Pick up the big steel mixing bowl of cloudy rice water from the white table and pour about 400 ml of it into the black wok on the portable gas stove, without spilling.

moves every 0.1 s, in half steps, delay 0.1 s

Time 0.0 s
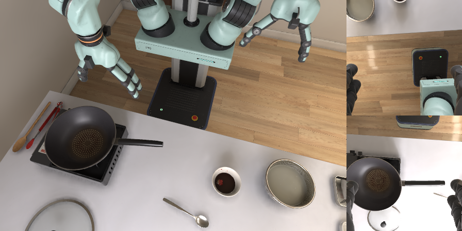C561 R452638360500600500596500471152t500408677i515590678m485590678e440579447 L581622383500600500404500528152t500592677i515409678m485409678e609560467

hold
R495500505 L500504498t500496500i500504500m500504500
R490500512 L501510492499502496500t500493500i500508500m500508500
R476500526 L503522483497502492500t500490500i500510500m500510500
R462500541 L506536475494504491500t500490500i500510500m500510500
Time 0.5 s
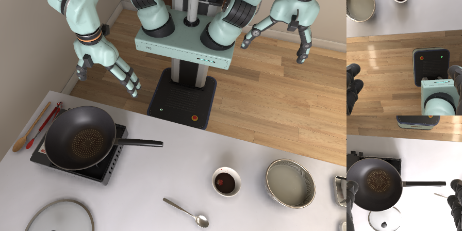C561 R450638362500600500596500472152t500408677i515590678m485590678e438577450 L582625381503600499404503529145t500585677i515418678m485418678e609560466

R447498556 L508550466492506487500t500491500i500510500m500510500
R436498568 L509562456491508483500t500493500i500510500m500510500
R428500577 L510570450491508481500t500494500i500510500m500510500
R426500579 L511574447488508480500t500494500i500511500m500511500
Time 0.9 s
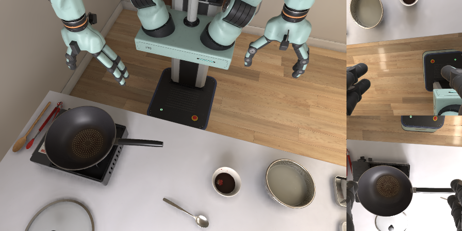C561 R439638374500600500596500472152t500408677i515590678m485590678e433573461 L583636374512599494407513533124t500575677i515429678m485429678e608560461

R426498579 L513576445486510480500t500493500i500511500m500511500
R426498579 L513576445486510480500t500493500i500511500m500511500
R424500580 L511578445488508480500t500492500i500511500m500511500
R426500579 L511578445488508480500t500492500i500511500m500511500
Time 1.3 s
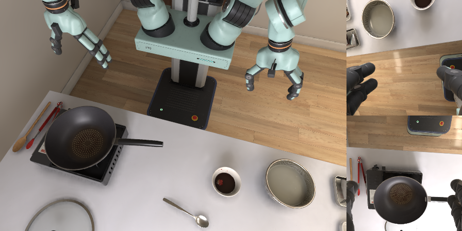C561 R421638394500600499596499472152t500408677i515590678m485590678e428566483 L587654360528595485413531538100t500566677i515444678m485444678e605562447

R426500579 L513576445486510480500t500491500i500511500m500511500
R426500579 L513576445486510480500t500491500i500505500m500505500
R426500579 L513578447486510480500t500491500i500505500m500505500
R426500578 L511578445486510478500t500491500
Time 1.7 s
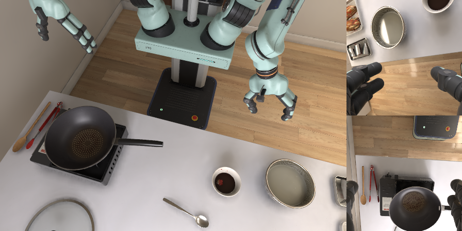C561 R407638409500600499596499472152t500408677i515590678m485590678e428564494 L589668350539589476420545540081t500556677i515452678m485452678e602565437

R435500570 L513578445488510478500t500491500
R445500558 L513576445488510480500t500496499i500506499m500506499
R459500544 L513578445486508480500t500500499i500501500m500501500
R474498527 L513578445486508480500t500499500
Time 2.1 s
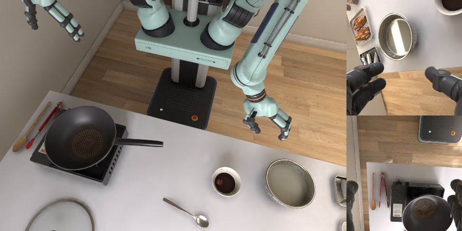C561 R394638423501600499596499472152t500408677i515590678m485590678e430562503 L592685338550580467431560541068t500547677i515457678m485457678e596572421

R486500515 L513576445488510480500t500498500
L513574445488510480500
L510566454489510482500
L509554460489508486500e477552449
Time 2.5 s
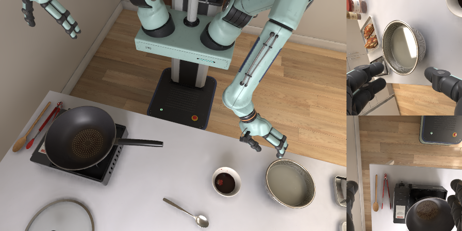C561 R391638425500600500596500471152t500408677i515590678m485590678e430562505 L595703325559568457445573540068t500546677i515456678m485456678e586586401

L507540470492506489500
L507526481495504493500
L502512489
hold
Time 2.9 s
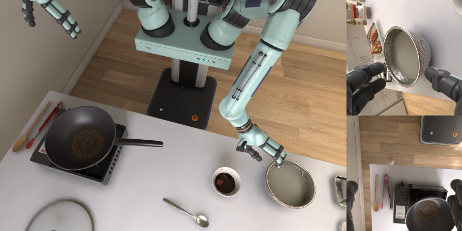C561 R391638425500600500596500471152t500408677i515590678m485590678e430562505 L597709320561563453450577539068t500546676i515456678m485456678e584593396

hold
L502500500i500501500m500501500
L504506499t500496500i500504500m500504500
L506514497t500495500i500505500m500505500
L511526494t500495500i500505500m500505500
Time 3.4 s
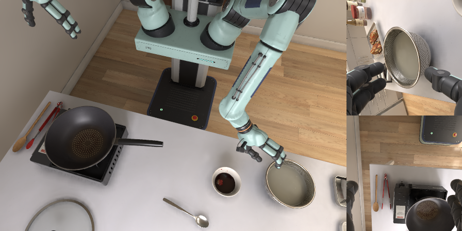C561 R391638425500600500596500471152t500408677i515590678m485590678e430562505 L597710320561563452450578539064t500544677i515458678m485458678e584594395

L515540491t500495500i500505500m500505500
L520554488t500495500i500505500m500505500
L524564484t500495500i500506500m500506500
L526570483t500495500i500506500m500506500
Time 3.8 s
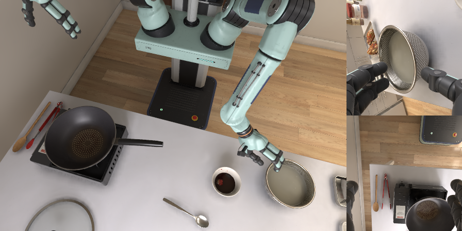C561 R391638425500600500596500471152t500408677i515590678m485590678e430562505 L600718318562563453450578539054t500539677i515463678m485463678e584599391

L526568485t500495500i500506500m500506500
L519560491t500495500i500506500m500506500
L511548494t500495500i500506500m500506500
L503532495t500495500i500506500m500506500
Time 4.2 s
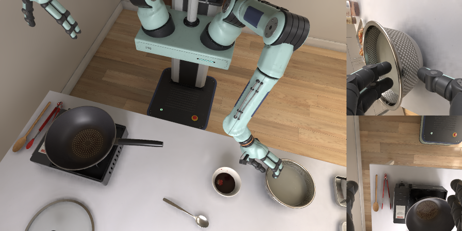C561 R391638425500600500596500471152t500408677i515590678m485590678e430562505 L605732315562563453450578539040t500533677i515470678m485470678e585610385

L502520498t500495500i500506500m500506500
L502510500t500495500i500506500m500506500
Lt500495500i500506500m500506500
Lt500495500i500506500m500506500
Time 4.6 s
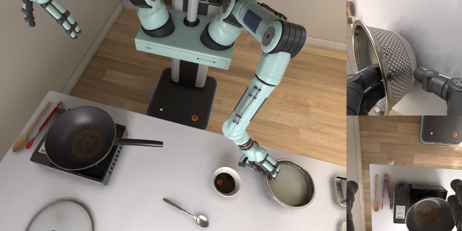C561 R391638425500600500596500471152t500408677i515590678m485590678e430562505 L606737314561563453450578539027t500527677i515477678m485477678e585614383

Lt500495500i500506500m500506500
Lt500495500i500506500m500506500
Lt500495500i500506500m500506500
Lt500500501i500506500m500506500
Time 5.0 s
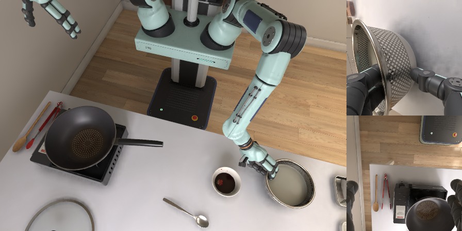C561 R391638425500600500596500471152t500408677i515590678m485590678e430562505 L606737314561563453450578539014t500521677i515484679m485484679e585614383

Lt500501500i500506500m500506500
Li500501499m500503499
Lt500490497i500507497m500506497
Lt500481493i500513494m500512494
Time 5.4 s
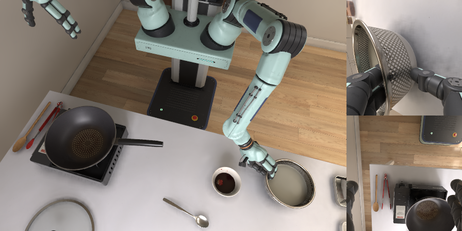C561 R391638425500600500596500471152t500408677i515590678m485590678e430562505 L606737314561563453450577539010t500521677i515488679m485489679e585614383

Lt500476490i500517493m500516493
hold
Li500516493
hold
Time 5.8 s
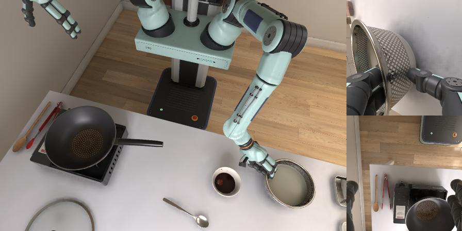C561 R391638425500600500596500471152t500408677i515590678m485590678e430562505 L606737314561564453449577539003t500516676i515490678m485491677e585614383

hold
L500494500497500496500
L498488500
L496476503
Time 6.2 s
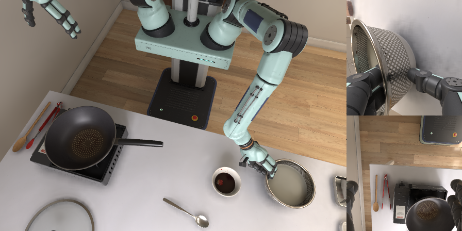C561 R391638425500600500596500471152t500408677i515590678m485590678e430562505 L606737314560564453449576539003t500516676i515490678m485491677e585614383

L494462503
L493450505
L491440506
R498500502 L491444506
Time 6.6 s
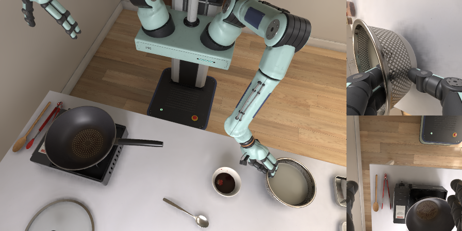C561 R391638425500600500596500471152t500408677i515590678m485590678e430562505 L605730315560565453448576540004t500517676i515491678m485492678e586607387

L493454505
L495470505
L496478503
hold
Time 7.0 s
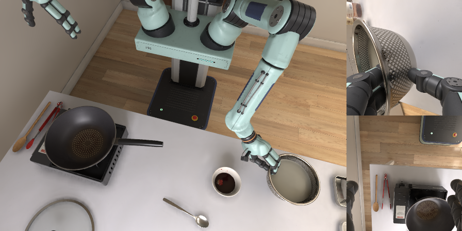C561 R391638425500600500596500471152t500408677i515590678m485590678e430562505 L604723316560565453448576540004t500517676i515491678m485492678e586602389

L498490500495500493500
hold
L498494502495500493500
L498494502494498491500
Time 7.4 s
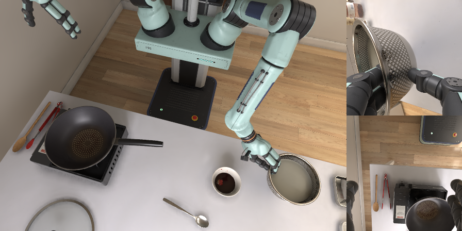C561 R391638425500600500596500471152t500408677i515590678m485590678e430562505 L603722316560565453449576540004t500517676i515491678m485492678e586602389

hold
L498494502495500493500
L498494502
hold
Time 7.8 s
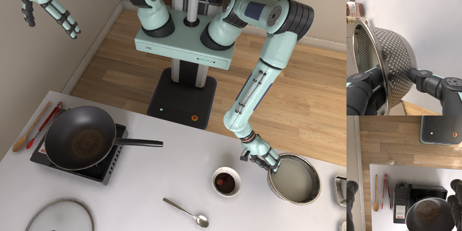C561 R391638425500600500596500471152t500408677i515590678m485590678e430562505 L603722316561563453450577539003t500517676i515491678m485492678e585602389

L498492502495500495500
hold
L496490503
L492488503495502495500
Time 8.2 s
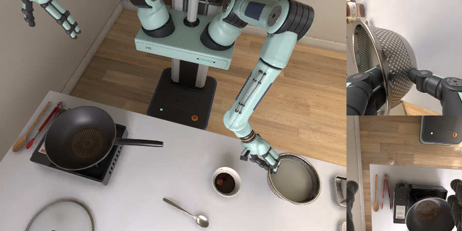C561 R391638425500600500596500471152t500408677i515590678m485590678e430562505 L603722316561563453450577539003t500517676i515491678m485492678e585602389

L485480505495504495500
L477470506497506494500
L467458508497510494500
L457452511497512494500
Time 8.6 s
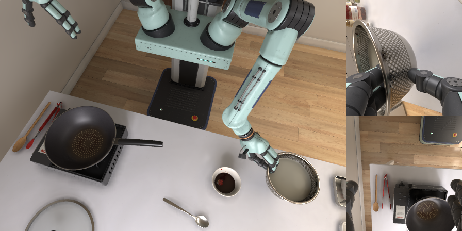C561 R391638425500600500596500471152t500408677i515590678m485590678e430562505 L600718317559563451451577541003t500517676i515491678m485492678e584598392

L448442515497514494500
L440434516497518496500
L432426518497520496500
L426422521497522496500
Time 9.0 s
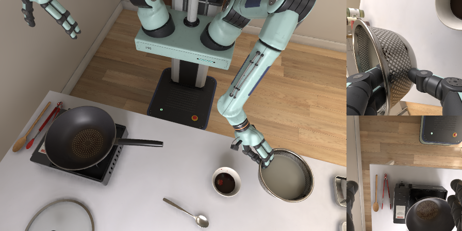C561 R391638425500600500596500471152t500408677i515590678m485590678e430562505 L588707320552564444456576547004t500517676i515491678m485492678e583588400

L422422521497522496500
L422426521497522494500
L424432521495522495500
L424436519495524495500
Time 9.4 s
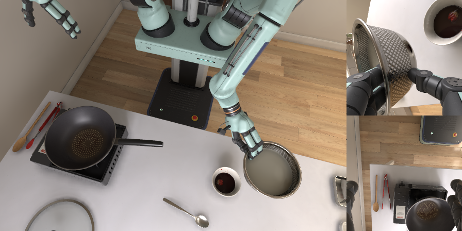C561 R391638425500600500596500471152t500408677i515590678m485590678e430562505 L574694323543565438463576554004t500517676i515491678m485492678e583580408

L424440521495524497500
L424442521495524497500
L427446523495524497500
L427454523495524497500
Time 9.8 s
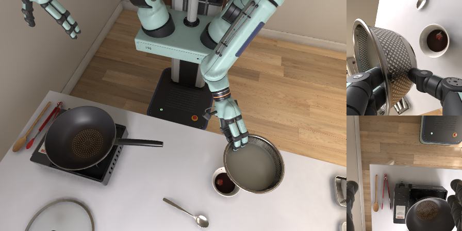C561 R391638425500600500596500471152t500408677i515590678m485590678e430562505 L557682327532566432474575560004t500517676i515491678m485492678e583573416

L429462522493522497500
L429468522493522497500
L429472524493524497500
L429474524493524497500
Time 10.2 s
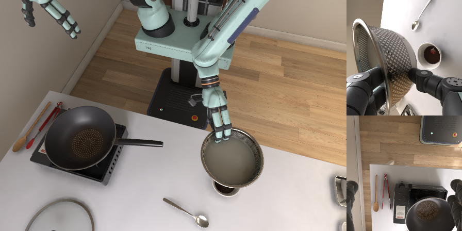C561 R391638425500600500596500471152t500408677i515590678m485590678e430562505 L539674332518566427486575564003t500517676i515491678m485492678e581569422

L431476526494524499500
L431480526494524499500
L432486528494524499500
L432490528494524499500
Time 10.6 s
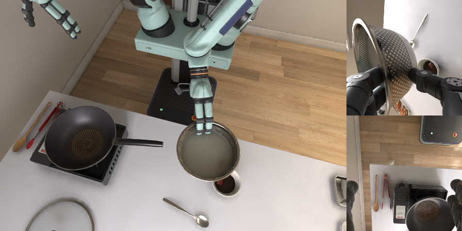C561 R391638425500600500596500471152t500408677i515590678m485590678e430562505 L526671337507566425497575566004t500517676i515491678m485492678e580568423

L434492528494524499500
L436492529494524499500
L434492529494524499500
L434492529494524501500
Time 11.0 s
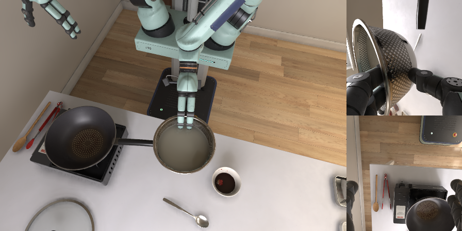C561 R391638425500600500596500471152t500408677i515590678m485590678e430562505 L511671342494566425509575566004t500517676i515491678m485492678e578568424

L434492528494524501500
L436492527494524501500
L434492529494524501500
L432492532494524501500
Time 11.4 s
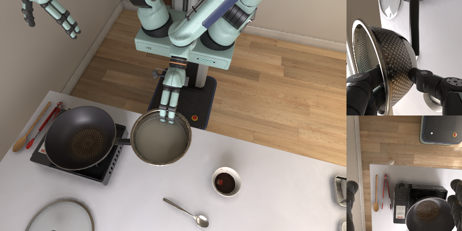C561 R391638425500600500596500471152t500408677i515590678m485590678e430562505 L495671349479567428522574563004t500517676i515491678m485492678e573569422

L435492533494524503500
L437492533494524503500
L437492533494524503500
L436492531494524503500
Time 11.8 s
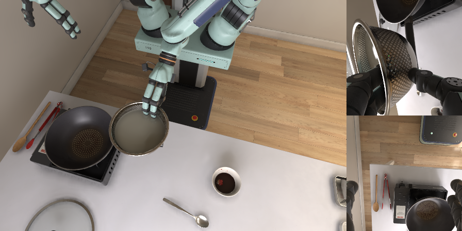C561 R391638425500600500596500471152t500408677i515590678m485590678e430562505 L481671355468567433532574559004t500517676i515491678m485492678e571570421

L434490531494524503500
L435490533494524503500
L435494533496524503500
L431498536500522500500
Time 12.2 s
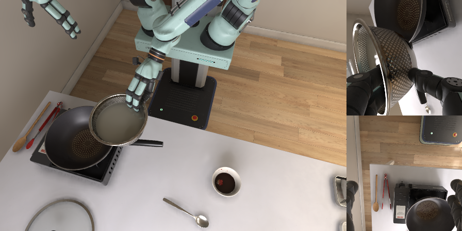C561 R391638425500600500596500471152t500408677i515590678m485590678e430562505 L465671362456568441543573552004t500517676i515491678m485492678e565572419

L433506536503518495500
L439512535505512493500
L452514528507506493500
L461510523507504493500
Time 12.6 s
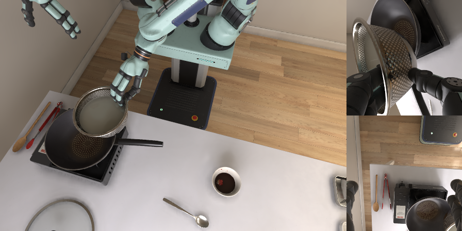C561 R391638425500600500596500471152t500408677i515590678m485590678e430562505 L451675370455574451554567551004t500517676i515491678m485492678e555575417

L469506520505502495500
L474504517502502498500
L482500511500502500500
L489498508499502506500
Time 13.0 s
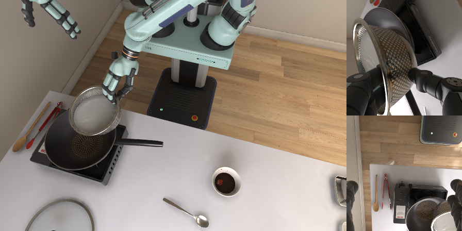C561 R391638425500600500596500471152t500408677i515590678m485590678e430562505 L445678374459580457559559554003t500517676i515491677m485492678e550578415

L495494505
hold
L500490500495500507500
L500490500495500509500
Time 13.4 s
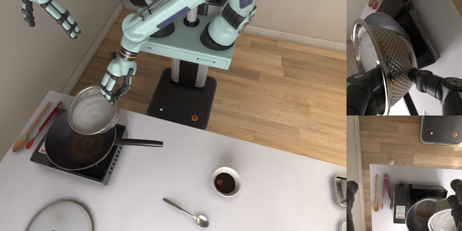C561 R391638425500600500596500471152t500408677i515590678m485590678e430562505 L443679375458581459560559555004t500517676i515491678m485492678e549579414

hold
hold
L502490500493498507500
hold
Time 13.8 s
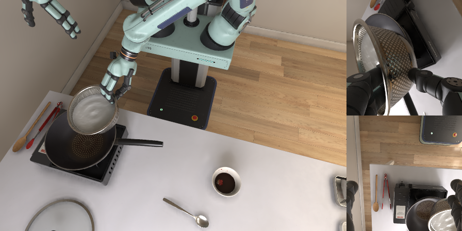C561 R391638425500600500596500471152t500408677i515590678m485590678e430562505 L443679375457580459558560555004t500517676i515491678m485492678e549579414

hold
hold
hold
L500490500
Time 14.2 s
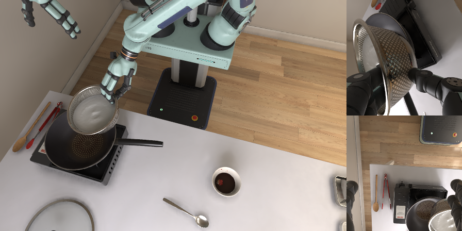C561 R391638425500600500596500471152t500408677i515590678m485590678e430562505 L443679375457580458558560555004t500517676i515491678m485492678e549579415

L500486498
hold
L502488500
hold
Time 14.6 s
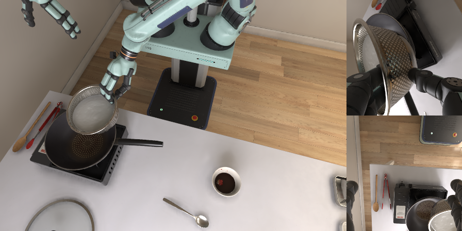C561 R391638425500600500596500471152t500408677i515590678m485590678e430562505 L443679375457580458558560555004t500517676i515491678m485492678e550579415

hold
hold
hold
hold
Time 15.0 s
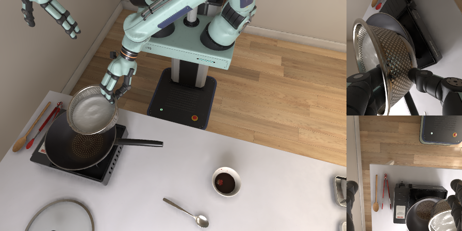C561 R391638425500600500596500471152t500408677i515590678m485590678e430562505 L443679375457580458558560555004t500517676i515491678m485492678e550579415

hold
L500490500497500505500
L500488500498500502500
L500486500498502502500
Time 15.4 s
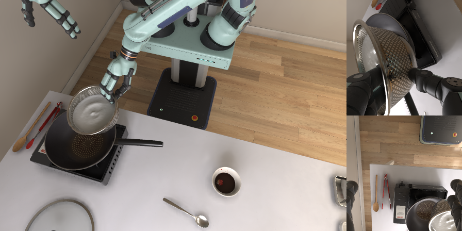C561 R391638425500600500596500471152t500408677i515590678m485590678e430562505 L443679375457580458558560555004t500517676i515491678m485492678e550579415

L502484498500500500500
L500482498500500498500
L498482498500500498500
L500482498502500498500
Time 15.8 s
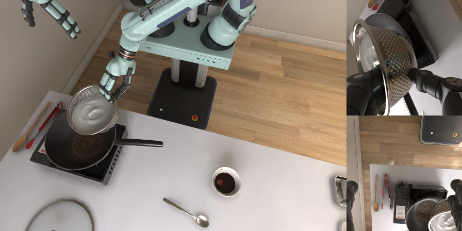C561 R391638425500600500596500471152t500408677i515590678m485590678e430562505 L443677375460583462561555557004t500517676i515491678m485492678e550580413

L500480498504500497500
L498480498504500497500
L497480496503500495500
L495480497503500495500
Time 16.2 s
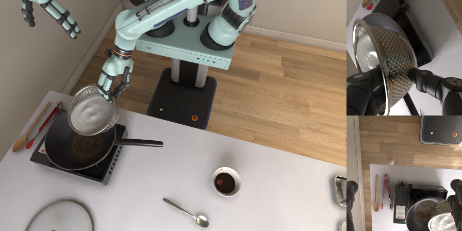C561 R391638425500600500596500471152t500408677i515590678m485590678e430562505 L443675374464587466563549560004t500517676i515491678m485492678e549581412

L495480497505500495500
L495480497505500495500
L495480495503498495500
L495482497503500495500
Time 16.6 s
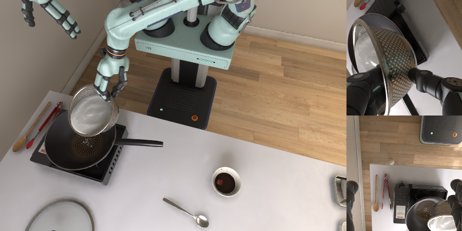C561 R391638425500600500596500471152t500408677i515590678m485590678e430562505 L442673374472592474567538564004t500517676i515491678m485492678e545585410

L495482495504500497500
L497484494504500497500
L497484494502500498500
L495486497500500498500
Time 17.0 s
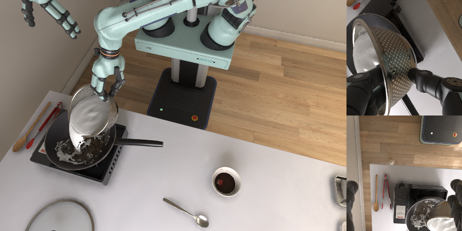C561 R391638425500600500596500471152t500408677i515590678m485590678e430562505 L441671373478595479569530566003t500517676i515491678m485492678e541588409

L496488499500500500500
L498488498500500500500
hold
L500492500
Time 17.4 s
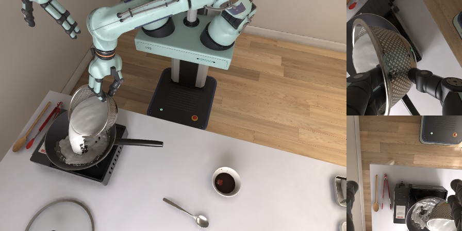C561 R391638425500600500596500471152t500408677i515590678m485590678e430562505 L440670372481597482570526566003t500517676i515491678m485492678e538589409

hold
hold
L500492500
Li500516492m500514493
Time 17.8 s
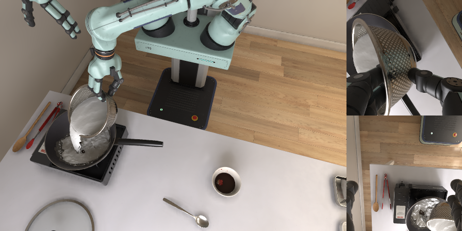C561 R391638425500600500596500471152t500408677i515590678m485590678e430562505 L440670372481597482570526566003t500517676i515491678m485492678e538589409

L500492500498500502500
L500492500
L500492498498500500500
L498490498498500500500
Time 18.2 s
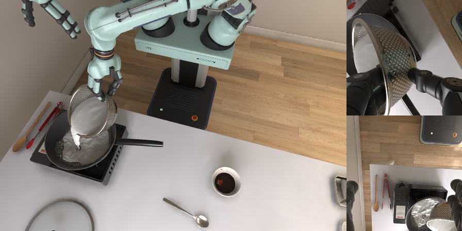C561 R391638425500600500596500471152t500408677i515590678m485590678e430562505 L440669372482597483570525567003t500517676i515491678m485491678e537590409

hold
L500492500498498502500
hold
L500494500
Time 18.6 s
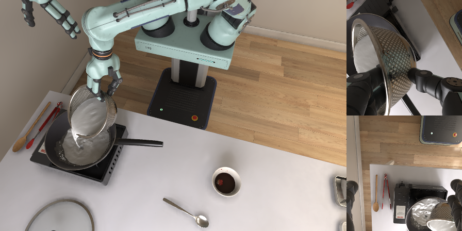C561 R391638425500600500596500471152t500408677i515590678m485590678e430562505 L440669372483597484570523567003t500517676i515491678m485491678e536590409

hold
L502494502495500505500
L502496502493500507500
L505498503491500508500
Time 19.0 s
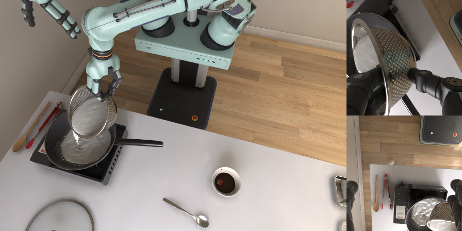C561 R391638425500600500596500471152t500408677i515590678m485590678e430562505 L440669372482597483570525567003t500517676i515491678m485491678e537590409

L507500505490500510500
L507502507488500512500
L510504509488500514500
L510508509487500516500
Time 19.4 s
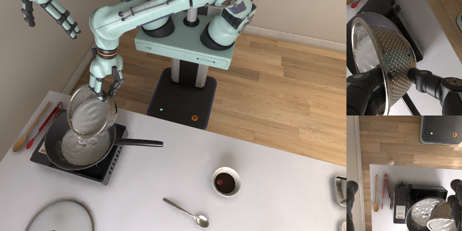C561 R391638425500600500596500471152t500408677i515590678m485590678e430562505 L441671372477595477568532566003t500517676i515491678m485491678e542586410

L510510509485500517500
L508510509485502517500
L507508507483500517500
L507510505483500517500
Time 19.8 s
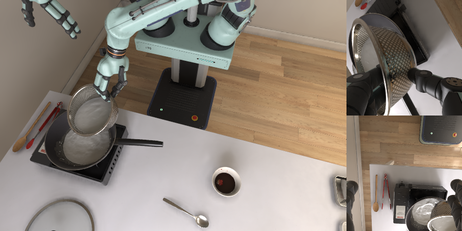C561 R391638425500600500596500471152t500408677i515590678m485590678e430562505 L442674374469590470565543562003t500517676i515491678m485491678e547583411

L505508505485500517500
L507508503486500515500
L505506503488500514500
L503504504488500512500
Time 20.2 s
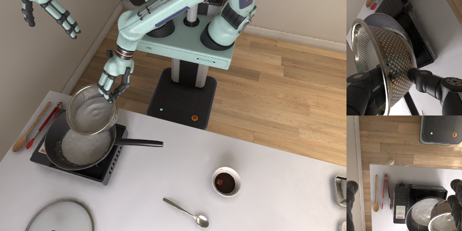C561 R391638425500600500596500471152t500408677i515590678m485590678e430562505 L443677374460583461560556557003t500517676i515491677m485491678e549579415

L503502504490500510500
L500498502493500507500
L502496500495500505500
hold
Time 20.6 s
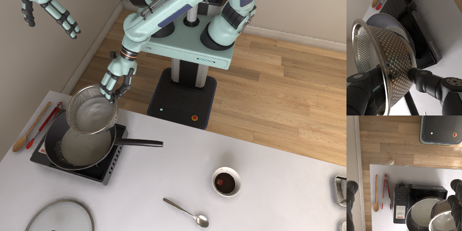C561 R391638425500600500596500471152t500408677i515590678m485590678e430562505 L443679375456579458557561555003t500517676i515491677m485491678e549578416

hold
L502492500498500502500
hold
L500494500
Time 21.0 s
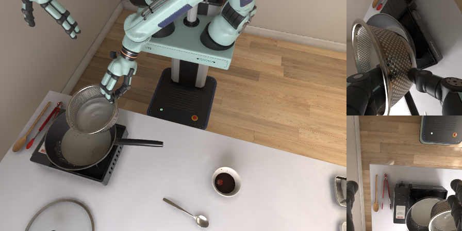C561 R391638425500600500596500471152t500408677i515590678m485590678e430562505 L443679375456580458558560555003t500517676i515491677m485491678e549578416

hold
hold
hold
hold
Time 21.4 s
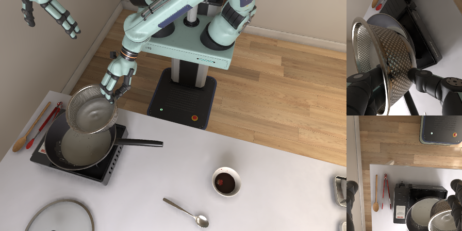C561 R391638425500600500596500471152t500408677i515590678m485590678e430562505 L443679375456580458558560555003t500517676i515491678m485491678e549578416

hold
hold
hold
hold
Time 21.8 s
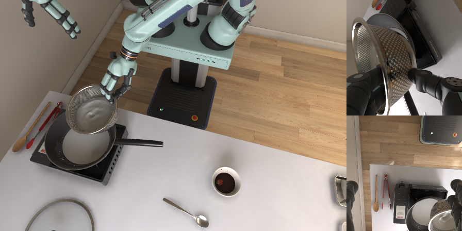C561 R391638425500600500596500471152t500408677i515590678m485590678e430562505 L443679375456580458558560555003t500517676i515491678m485491678e549578416

L506492497495500505500
L509488494493500507500
L519484491491498510500
L528482485490496510500
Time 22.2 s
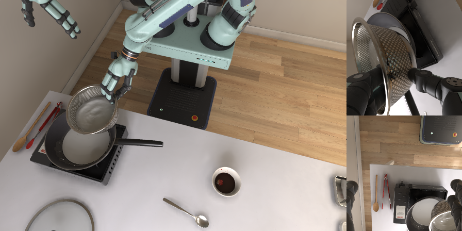C561 R391638425500600500596500471152t500408677i515590678m485590678e430562505 L444678374455578457556562554003t500517676i515491677m485491678e551576417

L537478479486496513500
L546474474484496515500
L563472465485490517500
L576474459484484515500
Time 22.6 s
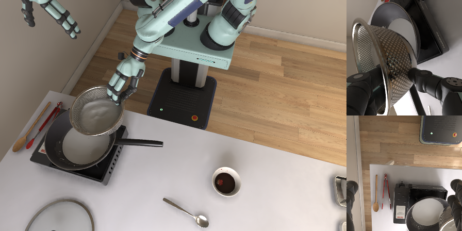C561 R391638425500600500596500471152t500408677i515590678m485590678e430562505 L453674369451571449550571551003t500517676i515491677m485491678e559572420

L580482460488478510500
L579490462493474507500
L577494465497472505500
L577494465496472503500
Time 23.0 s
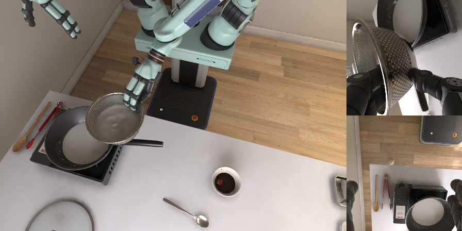C561 R391638425500600500596500471152t500408677i515590678m485590678e430562505 L468672361455566439539576553003t500517676i515491677m485491678e566570421

L575494465496472501500
L577496467496470501500
L577494467496470501500
L577494467496472503500
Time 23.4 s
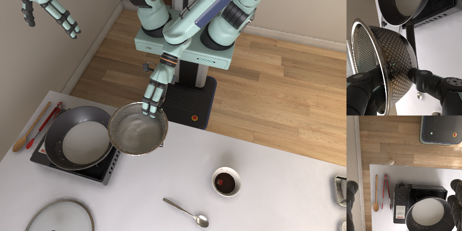C561 R391638425500600500596500471152t500408677i515590678m485590678e430562505 L485672353468566431527575560003t500517676i515491677m485491678e572569422

L578494469496472503500
L578496470496472501500
L576496471496472501500
L576494471496472501500
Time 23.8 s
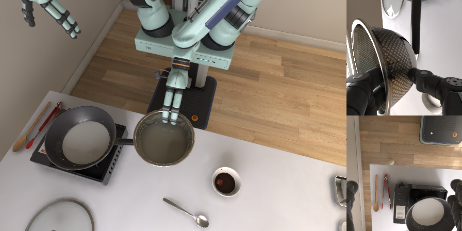C561 R391638425500600500596500471152t500408677i515590678m485590678e430562505 L504672345485566426512575565003t500517676i515491677m485491678e577568424

L578494469496472501500
L576494471496472501500
L577498473496472499500
L578502472496472499500
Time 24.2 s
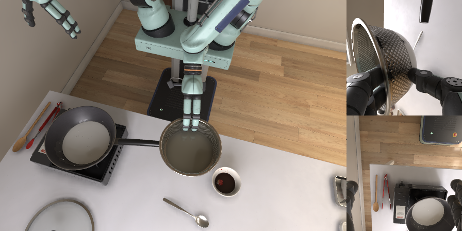C561 R391638425500600500596500471152t500408677i515590678m485590678e430562505 L521672338500566425498575566003t500517676i515491677m485491678e580568424

L579508474496472501500
L581514474494472501500
L581518476496472499500
L579520476496472499500
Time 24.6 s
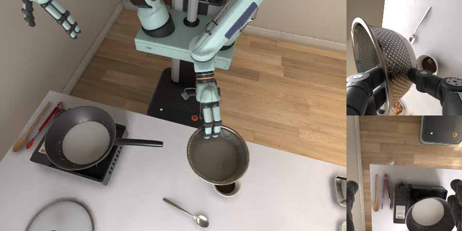C561 R391638425500600500596500471152t500408677i515590678m485590678e430562505 L539675332515566427484575564003t500517676i515491677m485491678e582570421

L581528478496472499500
L583536478496472499500
L585546477496472499500
L586554479496472499500
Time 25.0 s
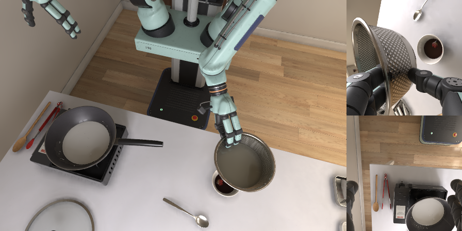C561 R391638425500600500596500471152t500408677i515590678m485590678e430562505 L555681328528567431473574561003t500517676i515491677m485491678e583572417

L586558479495474497500e484534456
L584560480495474497500e486538454
L580562480496476499500
L582566480498476498500
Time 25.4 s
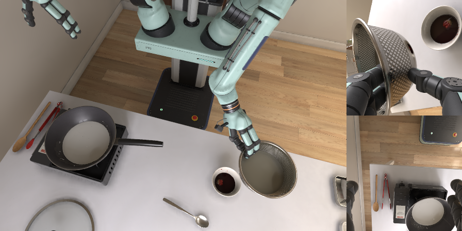C561 R391638425500600500596500471152t500408677i515590678m485590678e430562505 L576697322543567439460574553003t500517676i515491677m485491678e582582405

L582566480497476496500
L578568479495478497500
L574568479495480497500
L572566480496480499500
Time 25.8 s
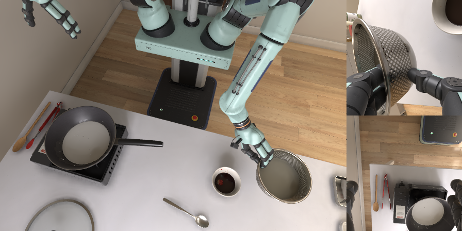C561 R391638425500600500596500471152t500408677i515590678m485590678e430562505 L592710318552567447452574547003t500517676i515491677m485491678e584590397

L556564484496484499500
L539562491497490496500
L522554496497496496500
L510544498495498497500
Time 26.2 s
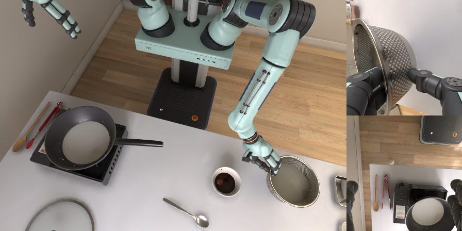C561 R391638425500600500596500471152t500408677i515590678m485590678e430562505 L605727314558567454446574541003t500517676i515491677m485491678e586605387

L502534502
L498526500
L498518500497500496500
L498512502
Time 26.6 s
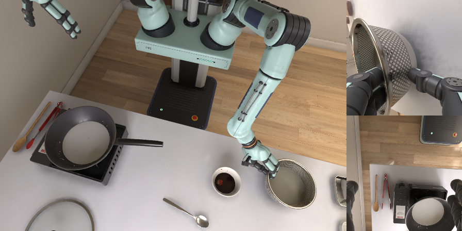C561 R391638425500600500596500471152t500408677i515590678m485590678e430562505 L606735314558567454446574540003t500517676i515491677m485491678e585611384

L500504502497500494500
hold
hold
hold
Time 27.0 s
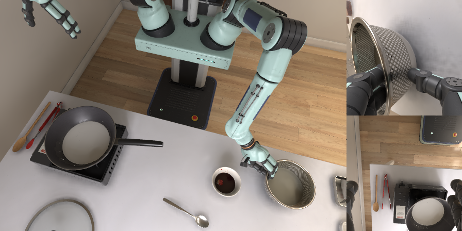C561 R391638425500600500596500471152t500408677i515590678m485590678e430562505 L606737314559566454447575539003t500517676i515491677m485491678e584612384

L500500500502500498500t500485493i500512494m500511495
L500498500t500495498i500504498m500504498
Lt500501500i500499500m500499500
L500496500
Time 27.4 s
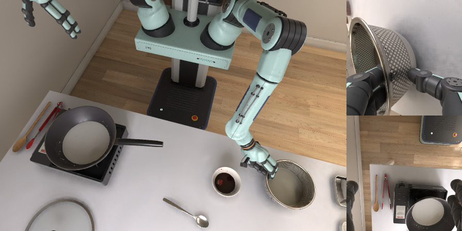C561 R391638425500600500596500471152t500408677i515590678m485590678e430562505 L606737314559566454447575540003t500517676i515491677m485491678e584612383

Lt500501500i500499500m500499500
L500496500
L498490500t500502500i500497500m500497500
L498482502t500506500i500491500m500491500
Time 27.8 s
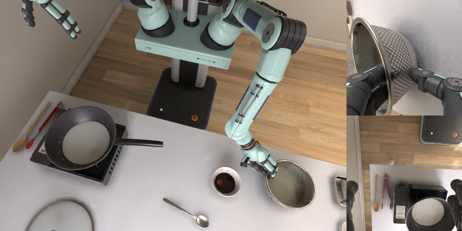C561 R391638425500600500596500471152t500408677i515590678m485590678e430562505 L606736314560566454448575540008t500520676i515489678m485489678e584612384

L497468505t500511500i500487500m500486500
L493456507t500513499i500485500m500485500
L482442513t500512500i500486500m500486500
L471432521t500510500i500487500m500488500
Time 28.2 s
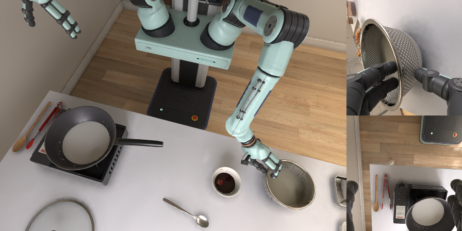C561 R391638425500600500596500471152t500408677i515590678m485590678e430562505 L605728315560566454448575540035t500532676i515475678m485475678e584604388

L460424529t500510500i500488500m500488500
L457420534t500510500i500488500m500488500
L459422533t500511500i500488500m500488500
L463430531t500511500i500488500m500488500
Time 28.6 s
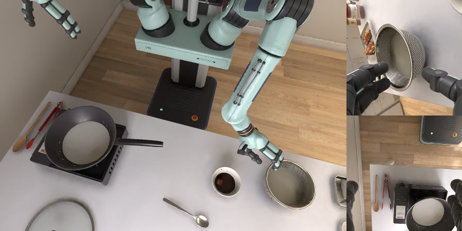C561 R391638426500600500596500471152t500408677i515590678m485590678e430562505 L596711322559566453448575540062t500545676i515461678m485461678e582591397

L468444524t500511500i500488500m500488500
L475456518t500511500i500489500m500489500
L484470513t500512500i500489500m500489500
L491482508t500512500i500489500m500489500
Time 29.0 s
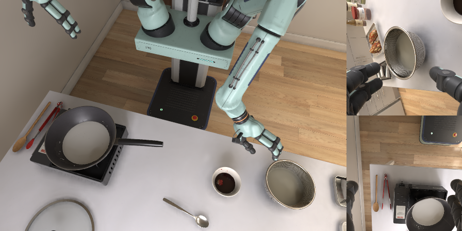C561 R391638426500600500596500471152t500408677i515590678m485590678e430562505 L590700327559566453448575540089t500558676i515447678m485447678e581584403

L496492503t500512500i500488500m500488500
Lt500512500i500488500m500488500
Lt500511500i500488500m500488500
Lt500510500i500489500m500489500
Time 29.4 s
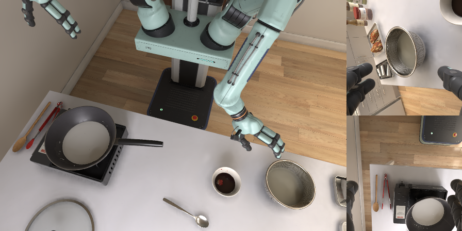C561 R391638425500600500596500471152t500408677i515590678m485590678e430562505 L589698327560566454448575540115t500572677i515434678m485434678e581583404

Lt500510500i500489500m500489500
Lt500511500i500489500m500489500
Lt500512500i500490500m500489500
L500502502t500507500i500492500m500492500
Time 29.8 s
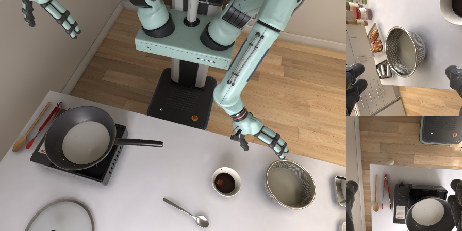C561 R391638426500600500596500471152t500408677i515590678m485590678e430562505 L589699327560566454448575540148t500588677i515418678m485417678e581583404

Li500494500m500494500
hold
hold
hold
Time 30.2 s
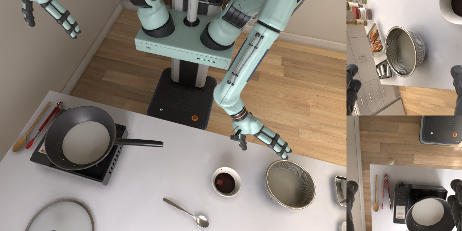C561 R391638426500600500596500471152t500408677i515590678m485590678e430562505 L589699327560566454448575540152t500592677i515410678m485409678e581583404

hold
hold
hold
hold
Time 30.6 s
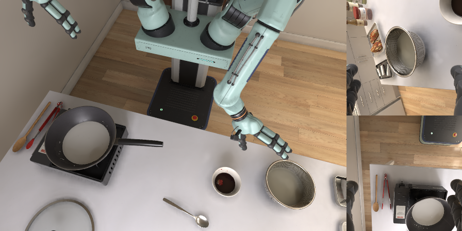C561 R391638426500600500596500471152t500408677i515590678m485590678e430562505 L589699327560566454448575540152t500593677i515410678m485409678e581583404

hold
hold
hold
hold
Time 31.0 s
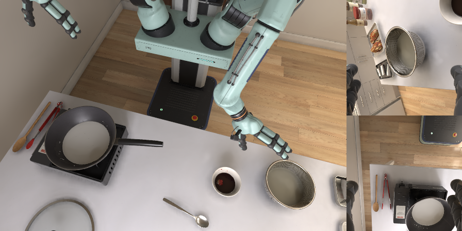C561 R391638426500600500596500471152t500408677i515590678m485590678e430562505 L589699327560566454448575540152t500593677i515410678m485409678e581583404

hold
hold
hold
hold
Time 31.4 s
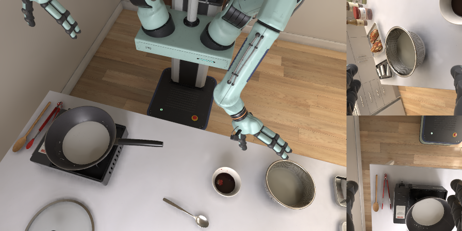C561 R391638426500600500596500471152t500408677i515590678m485590678e430562505 L589699327560566454448575540152t500593677i515410678m485409678e581583404

done
